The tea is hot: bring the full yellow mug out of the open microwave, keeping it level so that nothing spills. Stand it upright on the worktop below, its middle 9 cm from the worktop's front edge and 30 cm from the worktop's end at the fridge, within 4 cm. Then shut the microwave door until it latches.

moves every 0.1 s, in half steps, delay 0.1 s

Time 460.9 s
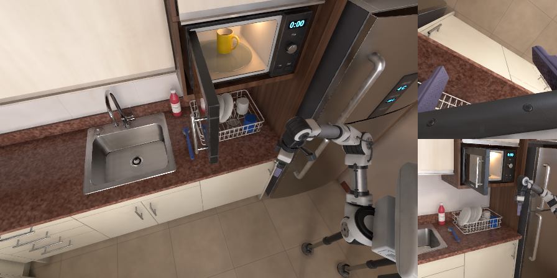C553 R568690365500600499452499412110e646674380

hold
R500496500
R500484500e500484500
R500470500e500468500
R500456500e500458500
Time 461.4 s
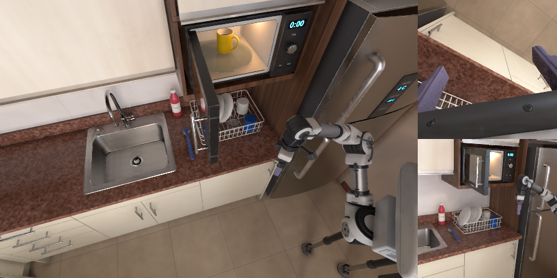C553 R568687365500600499452499412110e646671380

R500448500e497454498
R500448500e497454498
R500454500e498456499
R500460500e500458500
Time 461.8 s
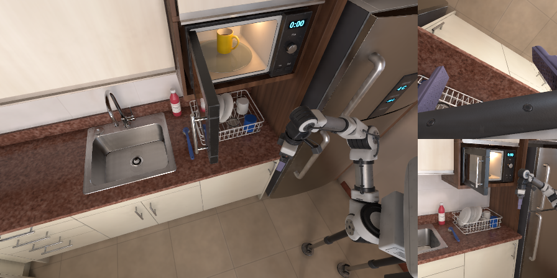C553 R568677365500600499452499412110e646664380

R500460500e500458500
R500458500e500458500
R500458500e500458500
R500460500e500458500
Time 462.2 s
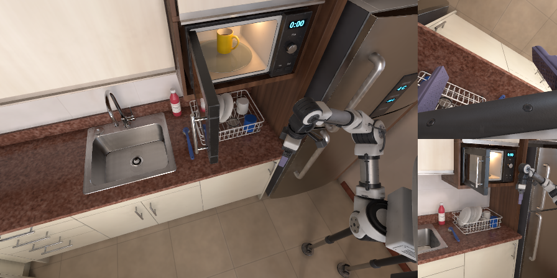C553 R568667365500600499452499412110e646653380

R500462500e502460501
R500464500e500462503
R500474500e504466505
R500488500
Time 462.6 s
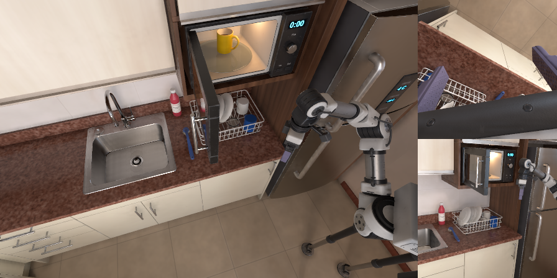C553 R568661365500600499452499412110e646646380

R500498500
hold
hold
hold
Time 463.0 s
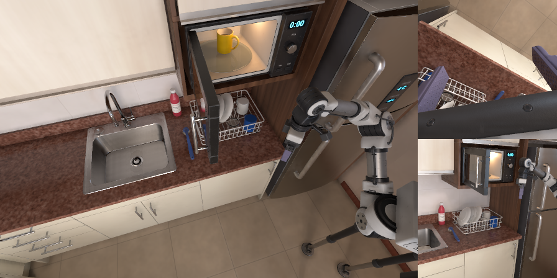C553 R568660365500600499452499412110e646644381

R496494512502514504500e500506503
R489492527504530511500e502510507
R482488542505548519500e506516512
R478486554506560525500e511516511
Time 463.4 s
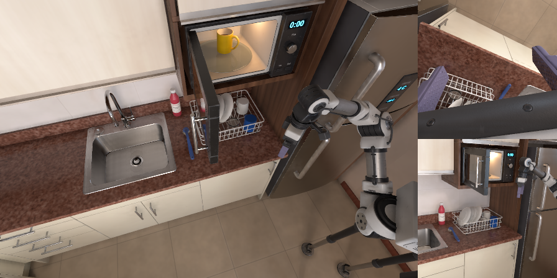C553 R566659370493600502436497423110e647646382

R476484563503568528500e519508505
R474482566504572531500e514512508
R474480569503574532500e512512507
R473482570501572534500e515508504
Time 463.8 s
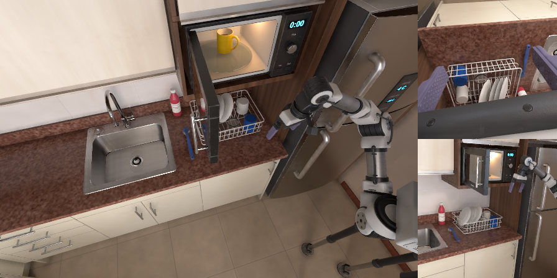C553 R561655381478597511411484458110e649648383

R473482573500572536500e508516509
R473480570499570537500e508514509
R472480572499570540500e512506504
R475478574498568542500e504512508
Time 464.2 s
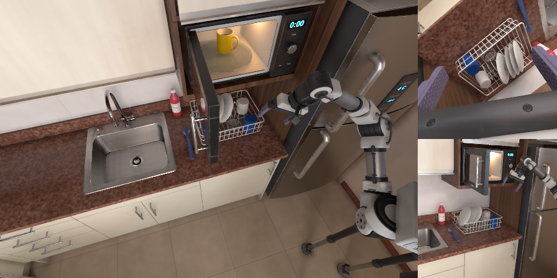C553 R555651399462588528411457513110e652651385

R475478574497566543500e497522513
R474478576497566546500e493522512
R474476579498564549500e486530517
R475474577495562552500e486528515
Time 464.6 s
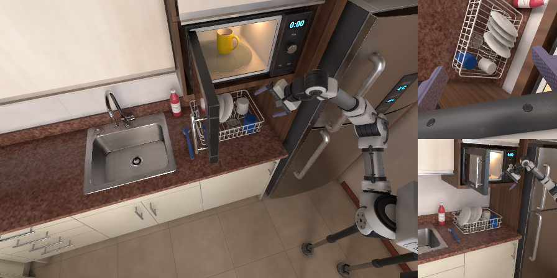C553 R550647413454577544439437548110e651654387

R476476580495560555500e489520511
R474476582497558556500
R475474584497554559500
R475472584498552562500
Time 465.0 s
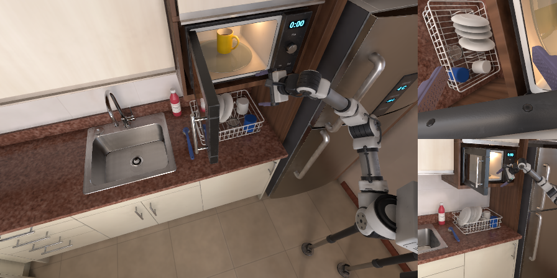C553 R544642430450560563492425566110e648658389

R474470586499548563500
R474470589500546566500
R473470593502542570500
R472468595503536571500
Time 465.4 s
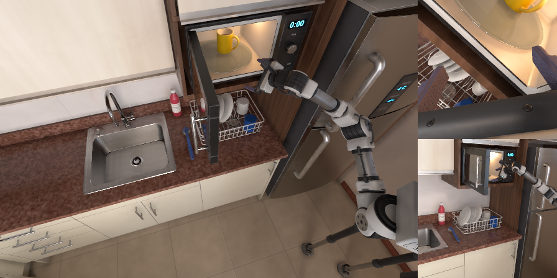C553 R538635451453536581554440558110e641663391

R471468596505530575500
R471466599507526576500e448532505
R472466598507518572500
R473468590508512565500e441518495
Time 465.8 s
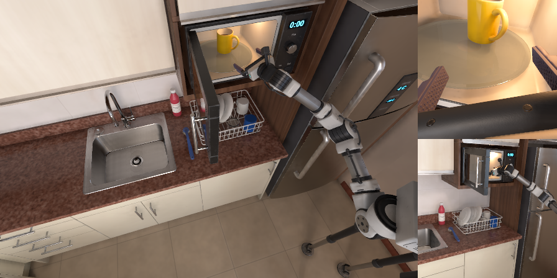C553 R533629469457512589585472545110e633669392

R479478570506506551500e456504491
R484484546506502535500e472494491
R493488522e488494493
R497494508504500505500e497496498
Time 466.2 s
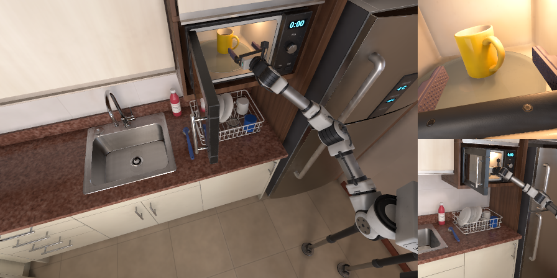C553 R529625482459496591591500541110e623670390

R499500502502500501500
R500502500
R500502503500500500473
R503508515500498500500
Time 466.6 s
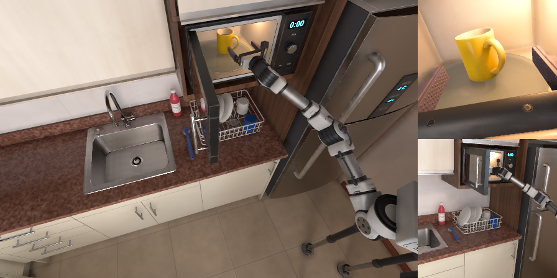C553 R528624482459495591591500541110e623670390

R505516532500496500460
R507520546500496500460
R502518550500496500460
R492514549500496500460
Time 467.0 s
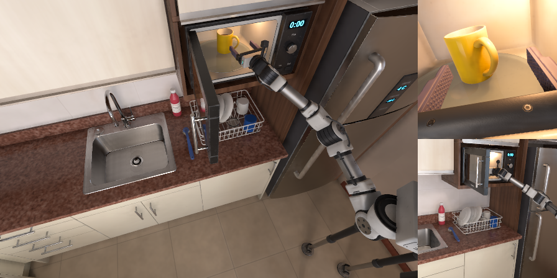C553 R529628489457495590590500543090e622671390

R486508547500498500460
R483502538500500500460
R484500523500500500468
R480500502
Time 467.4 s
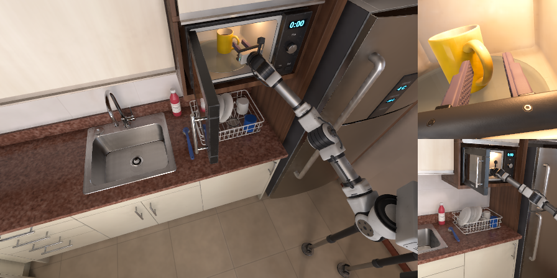C553 R526629499456495590590500544025e606667382

R472498483
R465498473
R462500470
R466502476
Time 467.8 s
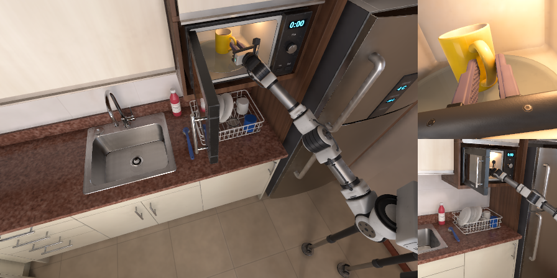C553 R521629495456495590590500544022e602667380

R470502479
R481502488
hold
R500500500
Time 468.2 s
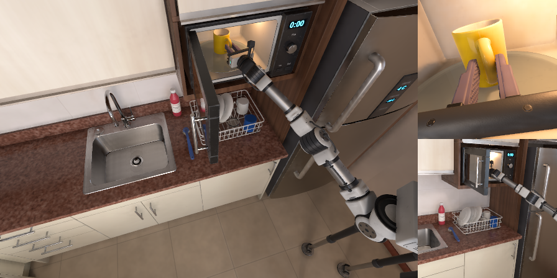C553 R516629491456495590590500544022e599666378

R500500500500500500487
hold
hold
hold
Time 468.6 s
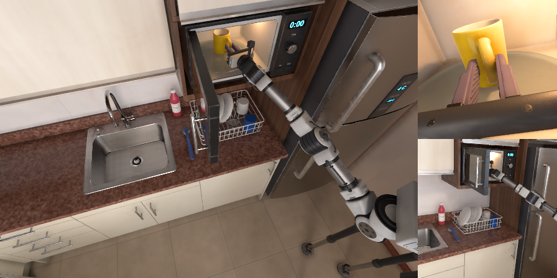C553 R516629491456495590590500544014e599666378

hold
R500500500
R501498498500500500494
R505496491
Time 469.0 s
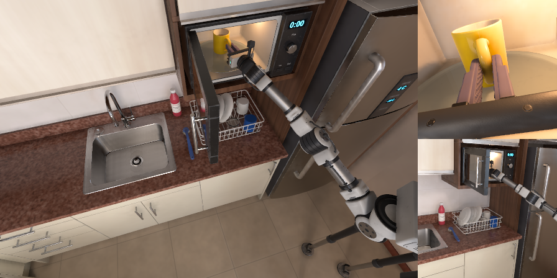C553 R516629491456495590590500544014e599666378

R509498482e557502534
R512498474
R514498473
R511498476
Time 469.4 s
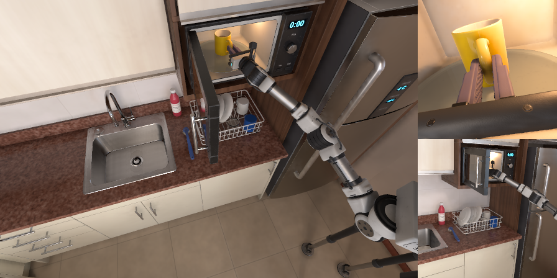C553 R518629487456495590590500544014e608667383

R509498482501500498514
R506498489
hold
hold
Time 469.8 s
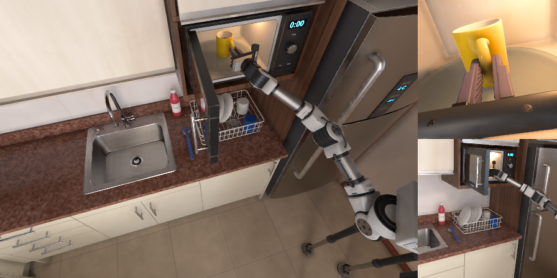C553 R519629484456495590590500544016e615667387

hold
hold
hold
hold
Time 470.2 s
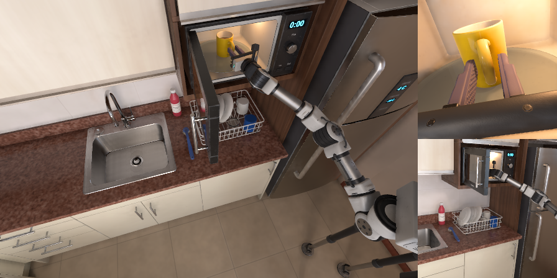C553 R519629484456495590590500544028e615667387

R493500509500492500500
R485500519500484500500
R484500521500484500500
R489500517500488500500
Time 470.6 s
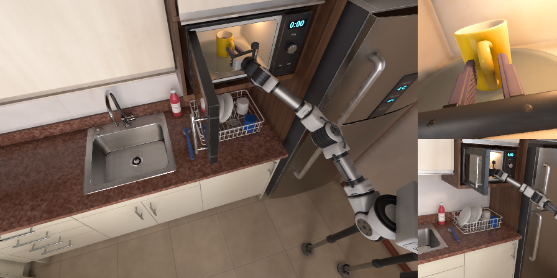C553 R517629487450495587587500550028e614667386

R493498512
R495500509
R496500505
hold
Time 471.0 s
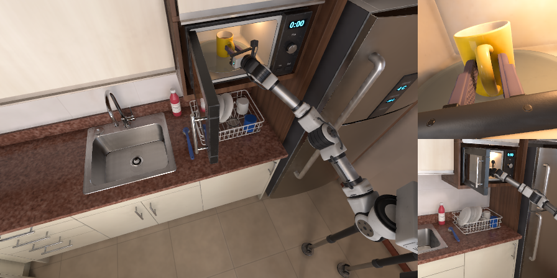C553 R516629489447495585585500553028e609667384

hold
R500500500500500500472
hold
hold
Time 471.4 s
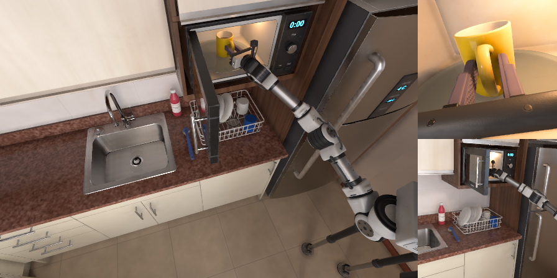C553 R516629489447495585585500553028e609667384

hold
hold
hold
hold
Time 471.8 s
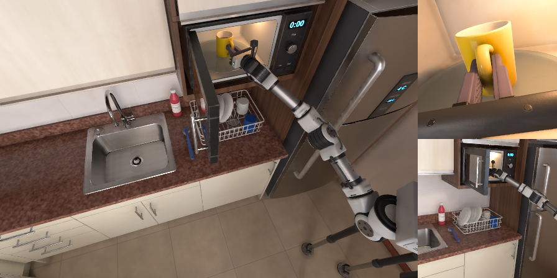C553 R516629489447495585585500553014e609667384

R502494497
R505486494
R507478491
R506474489
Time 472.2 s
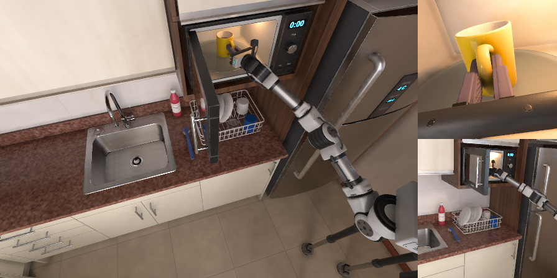C553 R516628489447497585585500553014e610667384

R503482492503500502500
R500490497
R500496500503500502500
hold
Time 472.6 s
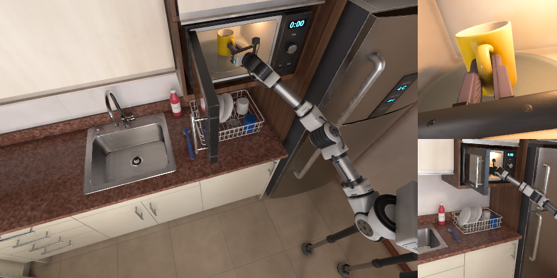C553 R517625487447496585585500553014e611665384

hold
hold
hold
R502494501
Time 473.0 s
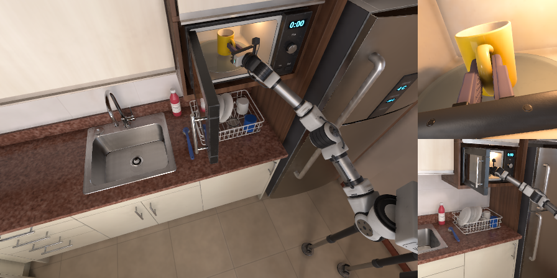C553 R517625487447495585585500553014e611665384

hold
hold
hold
R506496479503504502500
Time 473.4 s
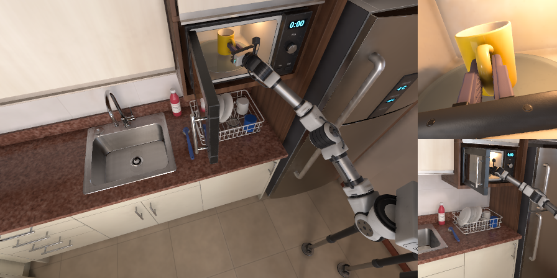C553 R517625488447495585585500553014e611665384

R510494457503506502500
R519494436502510501500
R524494420502512501500
R525494406504514501500
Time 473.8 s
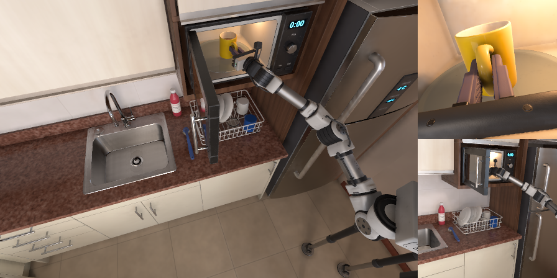C553 R520625478452495588588500548014e619666387

R526494401503514502500
R526494401502516501500
R529496401502516501500
R527496400502516501500e521474493
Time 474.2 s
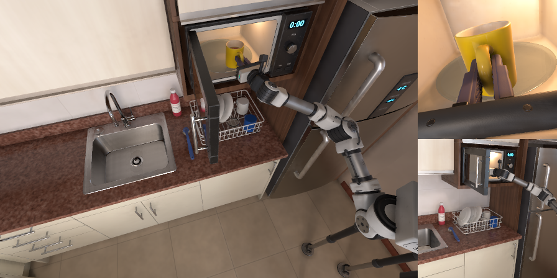C553 R525625457462495592592500538014e630664390

R527496400502516501500
R527500400502518501500
R528508402502518501500
R524526407502520501500
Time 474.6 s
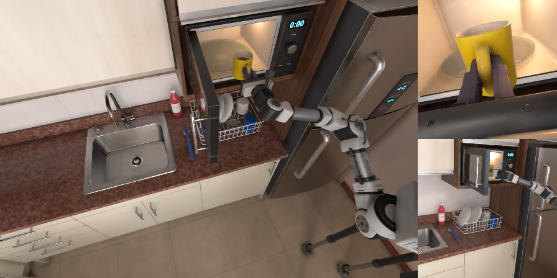C553 R531625436473495596596500527014e633659388

R522546416502522501500
R515574435502522501500
R507594455502522501500
R503608477502520501500e470514499
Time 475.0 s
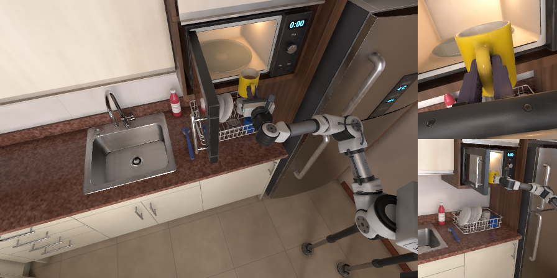C553 R535640420490495599600500510014e627659387

R497612490503518500500e471506495
R497612498503518500500e469502491
R497612500500518500500e462506490
R494612501500516500500e457498484
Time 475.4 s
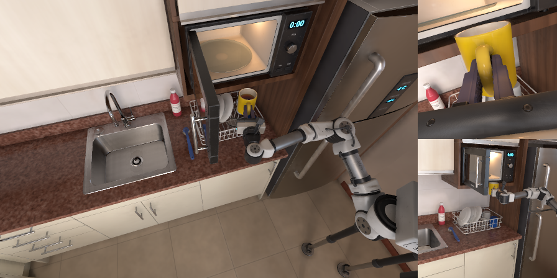C553 R535661418502494600600500499014e622660386

R497610500500516500500e452482473
R500608500502514501500e448482469
R500608500502510501500e448498475
R497610500e454520487
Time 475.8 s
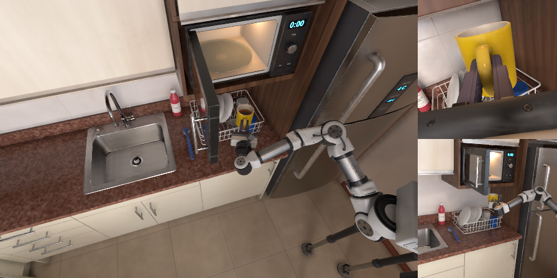C553 R534685418512495599599501488014e612658381

R497610500501502498500e460538496
R500610500e463548502
R502612501e463554502
R500612500e466556501
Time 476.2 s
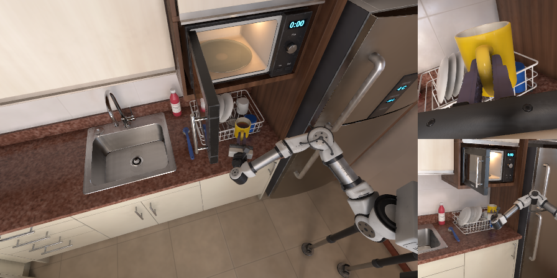C553 R534709419514495599599500486014e603665380

R500612500e466560499
R501610498e465562496
R503608500e468568495
R502602501
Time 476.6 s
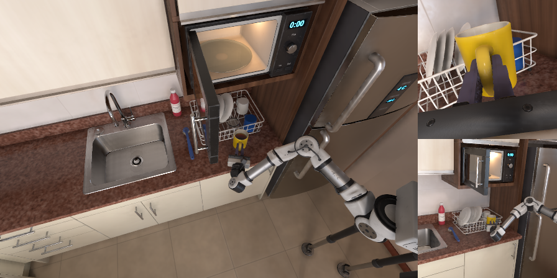C553 R534736419514495599599500486014e594681379

R502596501
R500578500
R501560498
R500538500
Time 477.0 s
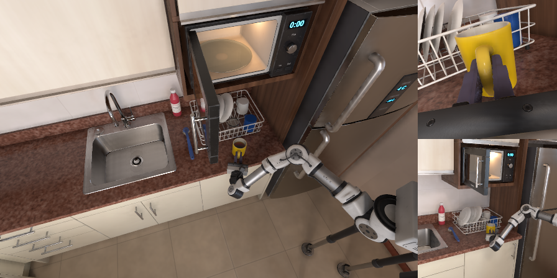C553 R534752419514495599599500486014e591692379

R501526498
R500518500
R500516500
R500508500
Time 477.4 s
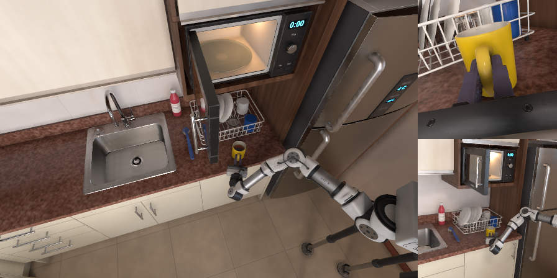C553 R534758419514495599599500486014e590698378

hold
hold
R500502500497500500528
hold
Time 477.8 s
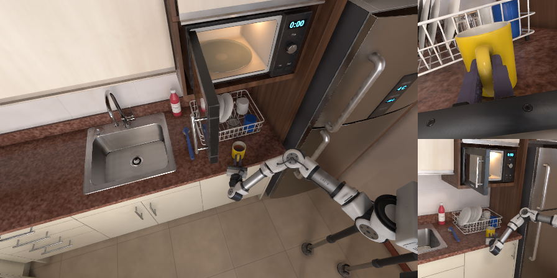C553 R534758419513493599599500487014e590699378

hold
hold
hold
hold
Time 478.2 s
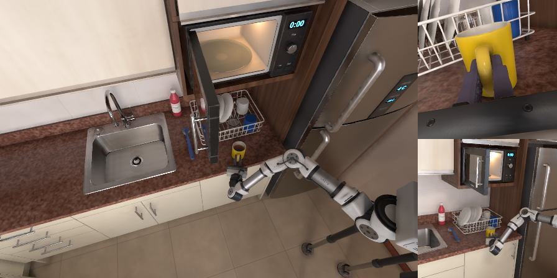C553 R534759419513494599599500487017e590699378

hold
hold
R501498496
R498488480497500500500
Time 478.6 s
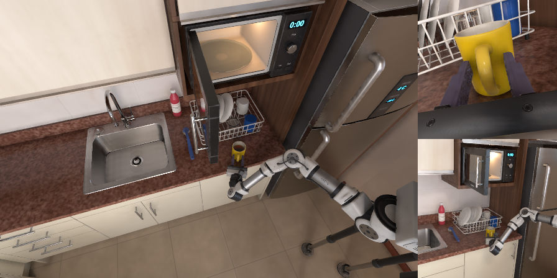C553 R534759419513495599599500486042e590699378

R494476462496498499500
R490466444494494501500e484452485
R489462436494494501500e474434472
R490466444494496501500e475440470
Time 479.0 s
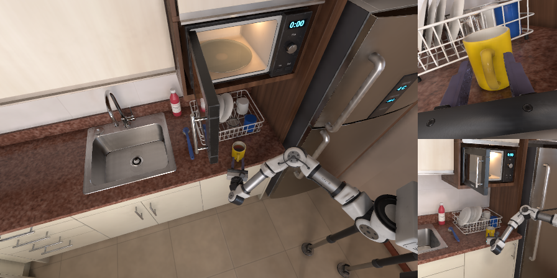C553 R533754410511498599599500489042e589694377

R494476459497498500500e483464479
R496488479e491480488
hold
R500500500
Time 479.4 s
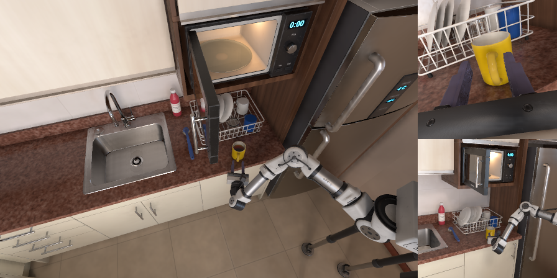C553 R532749403509500600600500491042e585685372

R500500500500500500500
R498498499500500500497
R490484490500496500500
R479468478500492500494
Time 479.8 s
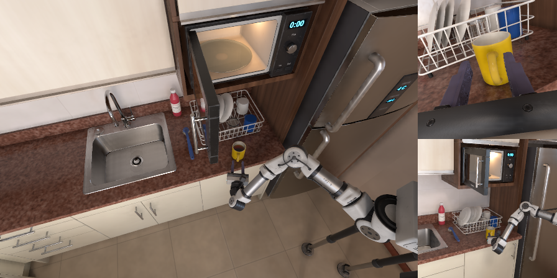C553 R532749402509500600600500491042e584685372

R465450463500490500500
R455434450500486500495
R445420440500482500500
R442412435500482500495
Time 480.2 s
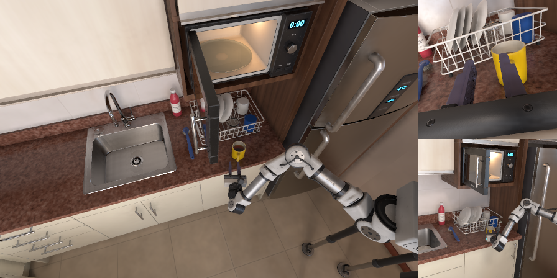C553 R524737394500500600600500500031e583678369

R439408432500482500500
R437408431500480500495
R439408432500480500500
R439408432500480500494
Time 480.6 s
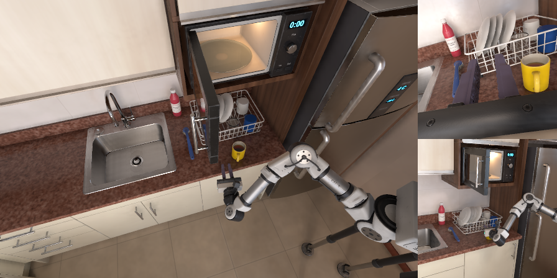C553 R509716378484500599599500516021e582663360

R439408432500480500500
R438408429500480500495
R438408429502480501500e498472470
R439408432502480501500e496486482
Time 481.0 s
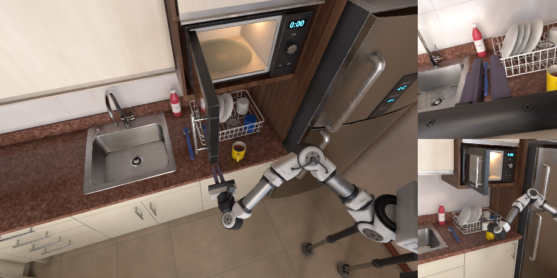C553 R498699365472501596596500528010e581656353

R439408432500478500500e497482478
R440406433500478500491e498478476
R449404445502480501500e502480481
R458404462503484500500e505484491
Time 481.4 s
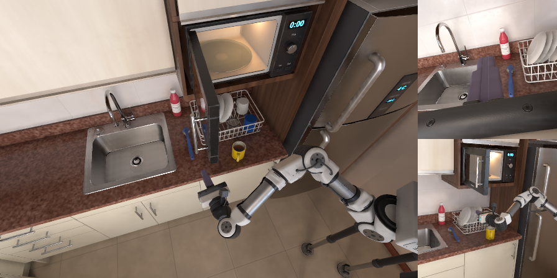C553 R486679351458501591591500542000e581652349

R468400483e505490496
R478400496500496500500e506494499
R488406509e508494503
R493416515e508494506
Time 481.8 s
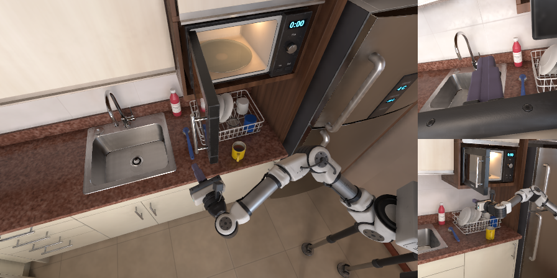C553 R480659347453500588588500547000e581650347

R496436515e506496505
R498458509e505498504
R501480506
R500494503
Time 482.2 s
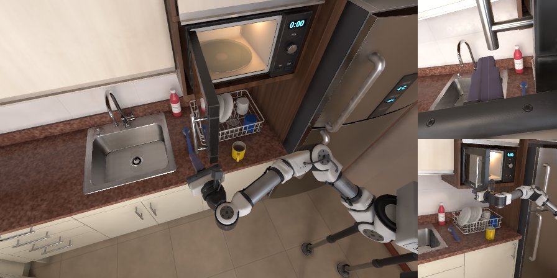C553 R479646350453500588588500547000e582649348

hold
hold
hold
hold
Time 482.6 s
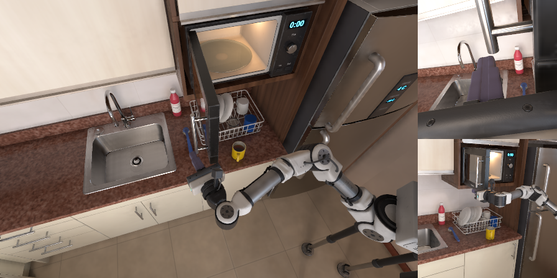C553 R479646350453500588588500547000e583649348

R498502499
hold
hold
hold
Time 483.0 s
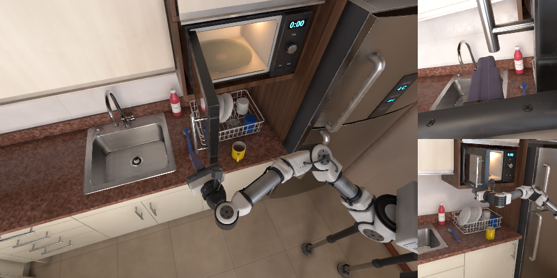C553 R479646350453500588588500547000e582649348

R522500504
R545500510e527496534
R572500515e541498552
R588502520500502500500e552498561
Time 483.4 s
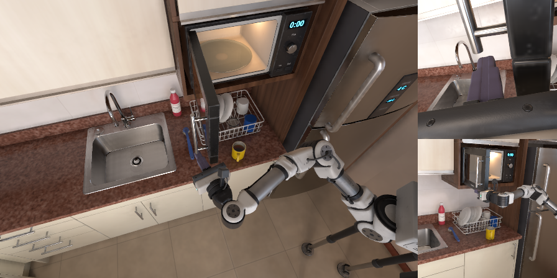C553 R487647351453500588588500547000e588648354

R597500525e560494562
R600500527e566494559
R601500533500504500500e571494555
R599500539
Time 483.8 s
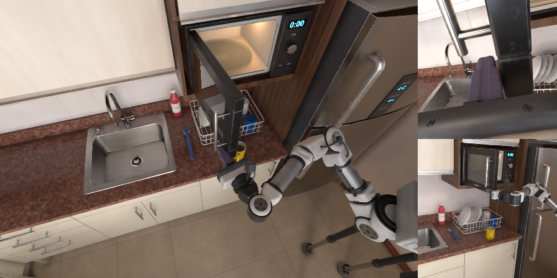C553 R508647357454500589589500546000e601647367

R596500547500504500500
R592500554
R589500559500504500500
R585500564
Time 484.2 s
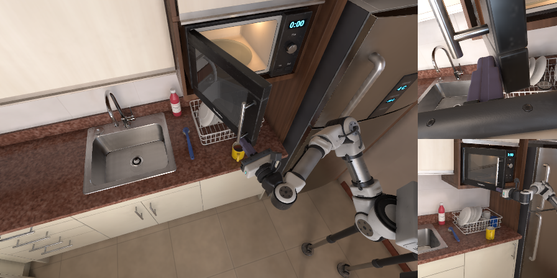C553 R524647366455500589589500545000e615646375

R580500570500504500500
R575500576
R570500580500504500500
R564502583500504500500
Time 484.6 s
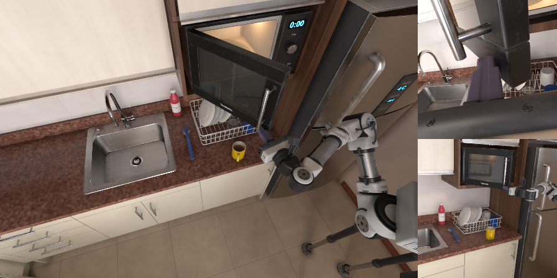C553 R541646381456500590590500544000e635650383

R559500587500506500500
R553500592500506500500
R546500594500506500500
R542500596500506500500
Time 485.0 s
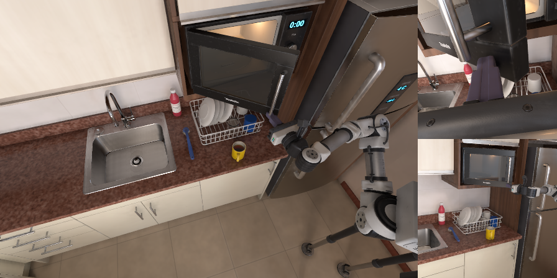C553 R552647400459500591591500541000e654657388

R535500598500508500500e554522502
R528500601500508500500
R521500603500508500500
R514500605500506500500
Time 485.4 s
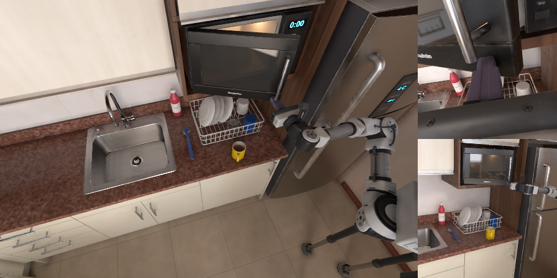C553 R559647421464500593593500536000e666662389

R507500605500506500500
R501500600500508500500e496510505
R496500586501506498500
R493500571501504498500
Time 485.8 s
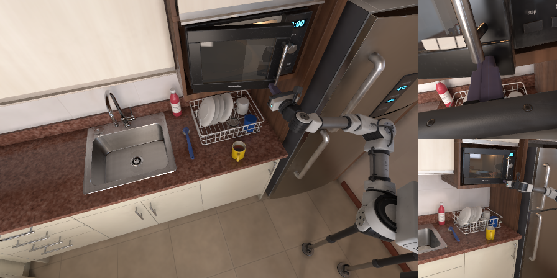C553 R560647445470500595595500530000e667667390

R492500559500504500500
R491498551500504500500
R490500538500504500500
R493500528
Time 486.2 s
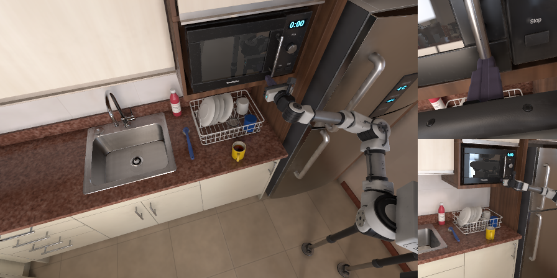C553 R559647455472500596596499528000e664668391

R494500524
R495500519
R496500512
hold
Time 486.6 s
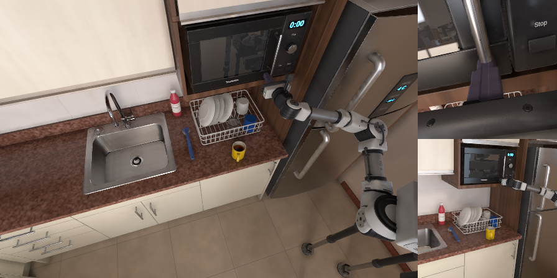C553 R558647459473500596596500527000e661669392

hold
R503500490
R507500468502500501523
R517500439e526486490
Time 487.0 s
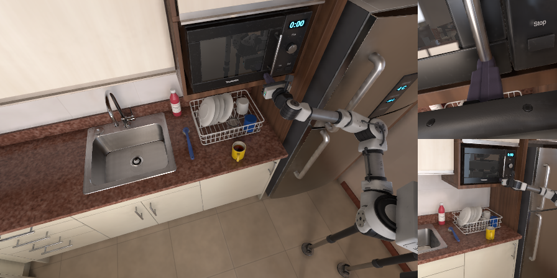C553 R558647456473500596596500527000e662669392

R521498420500500500540
R523498419500500500540
R521502425500500500540
R517502442498500499540
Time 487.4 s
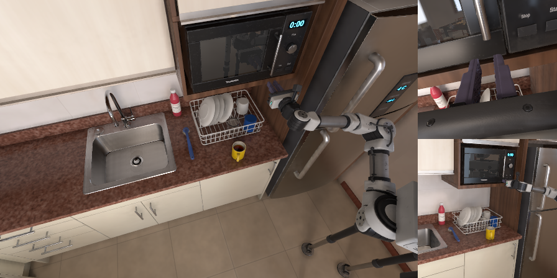C553 R562647442472500596596500528025e667666390

R512500459498500499540
R506500479500500500540
R502500494500500500540
R500500500500500500535
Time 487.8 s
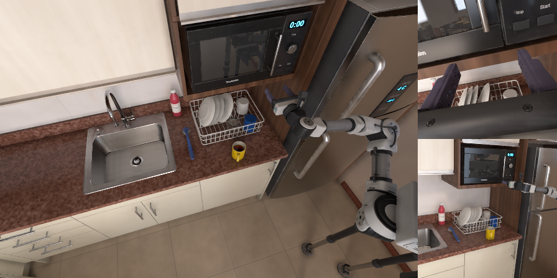C553 R565647434472500596596500528083e669665389

hold
hold
hold
hold
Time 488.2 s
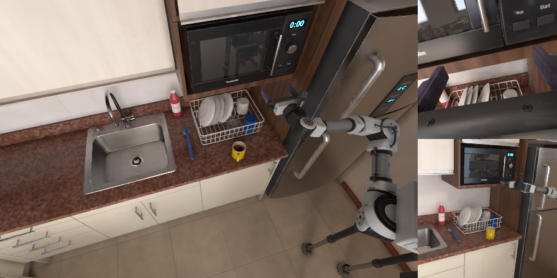C553 R565647434472500596596500528110e669665389

hold
hold
hold
hold
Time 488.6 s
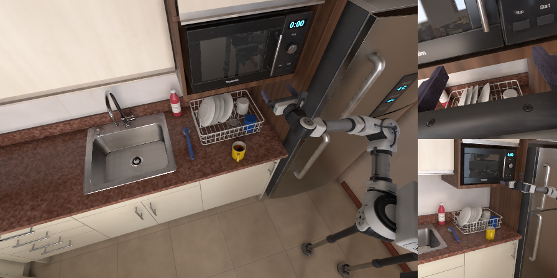C553 R565647434472500596596500528110e669665389

hold
hold
hold
hold
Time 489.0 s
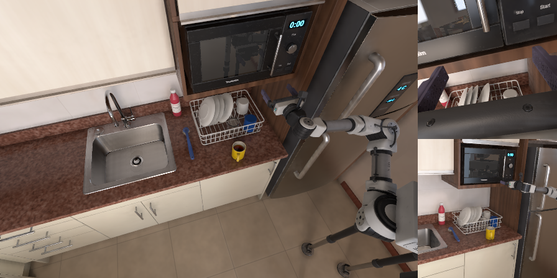C553 R565647434472500596596500528110e669665389

hold
hold
hold
hold
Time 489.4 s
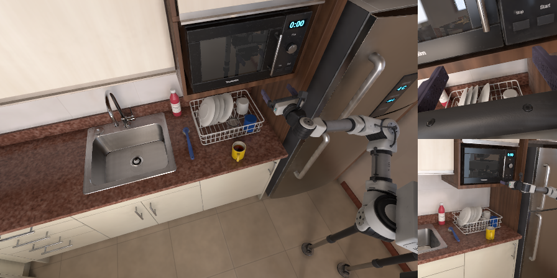C553 R565647434472500596596500528110e669665389

done
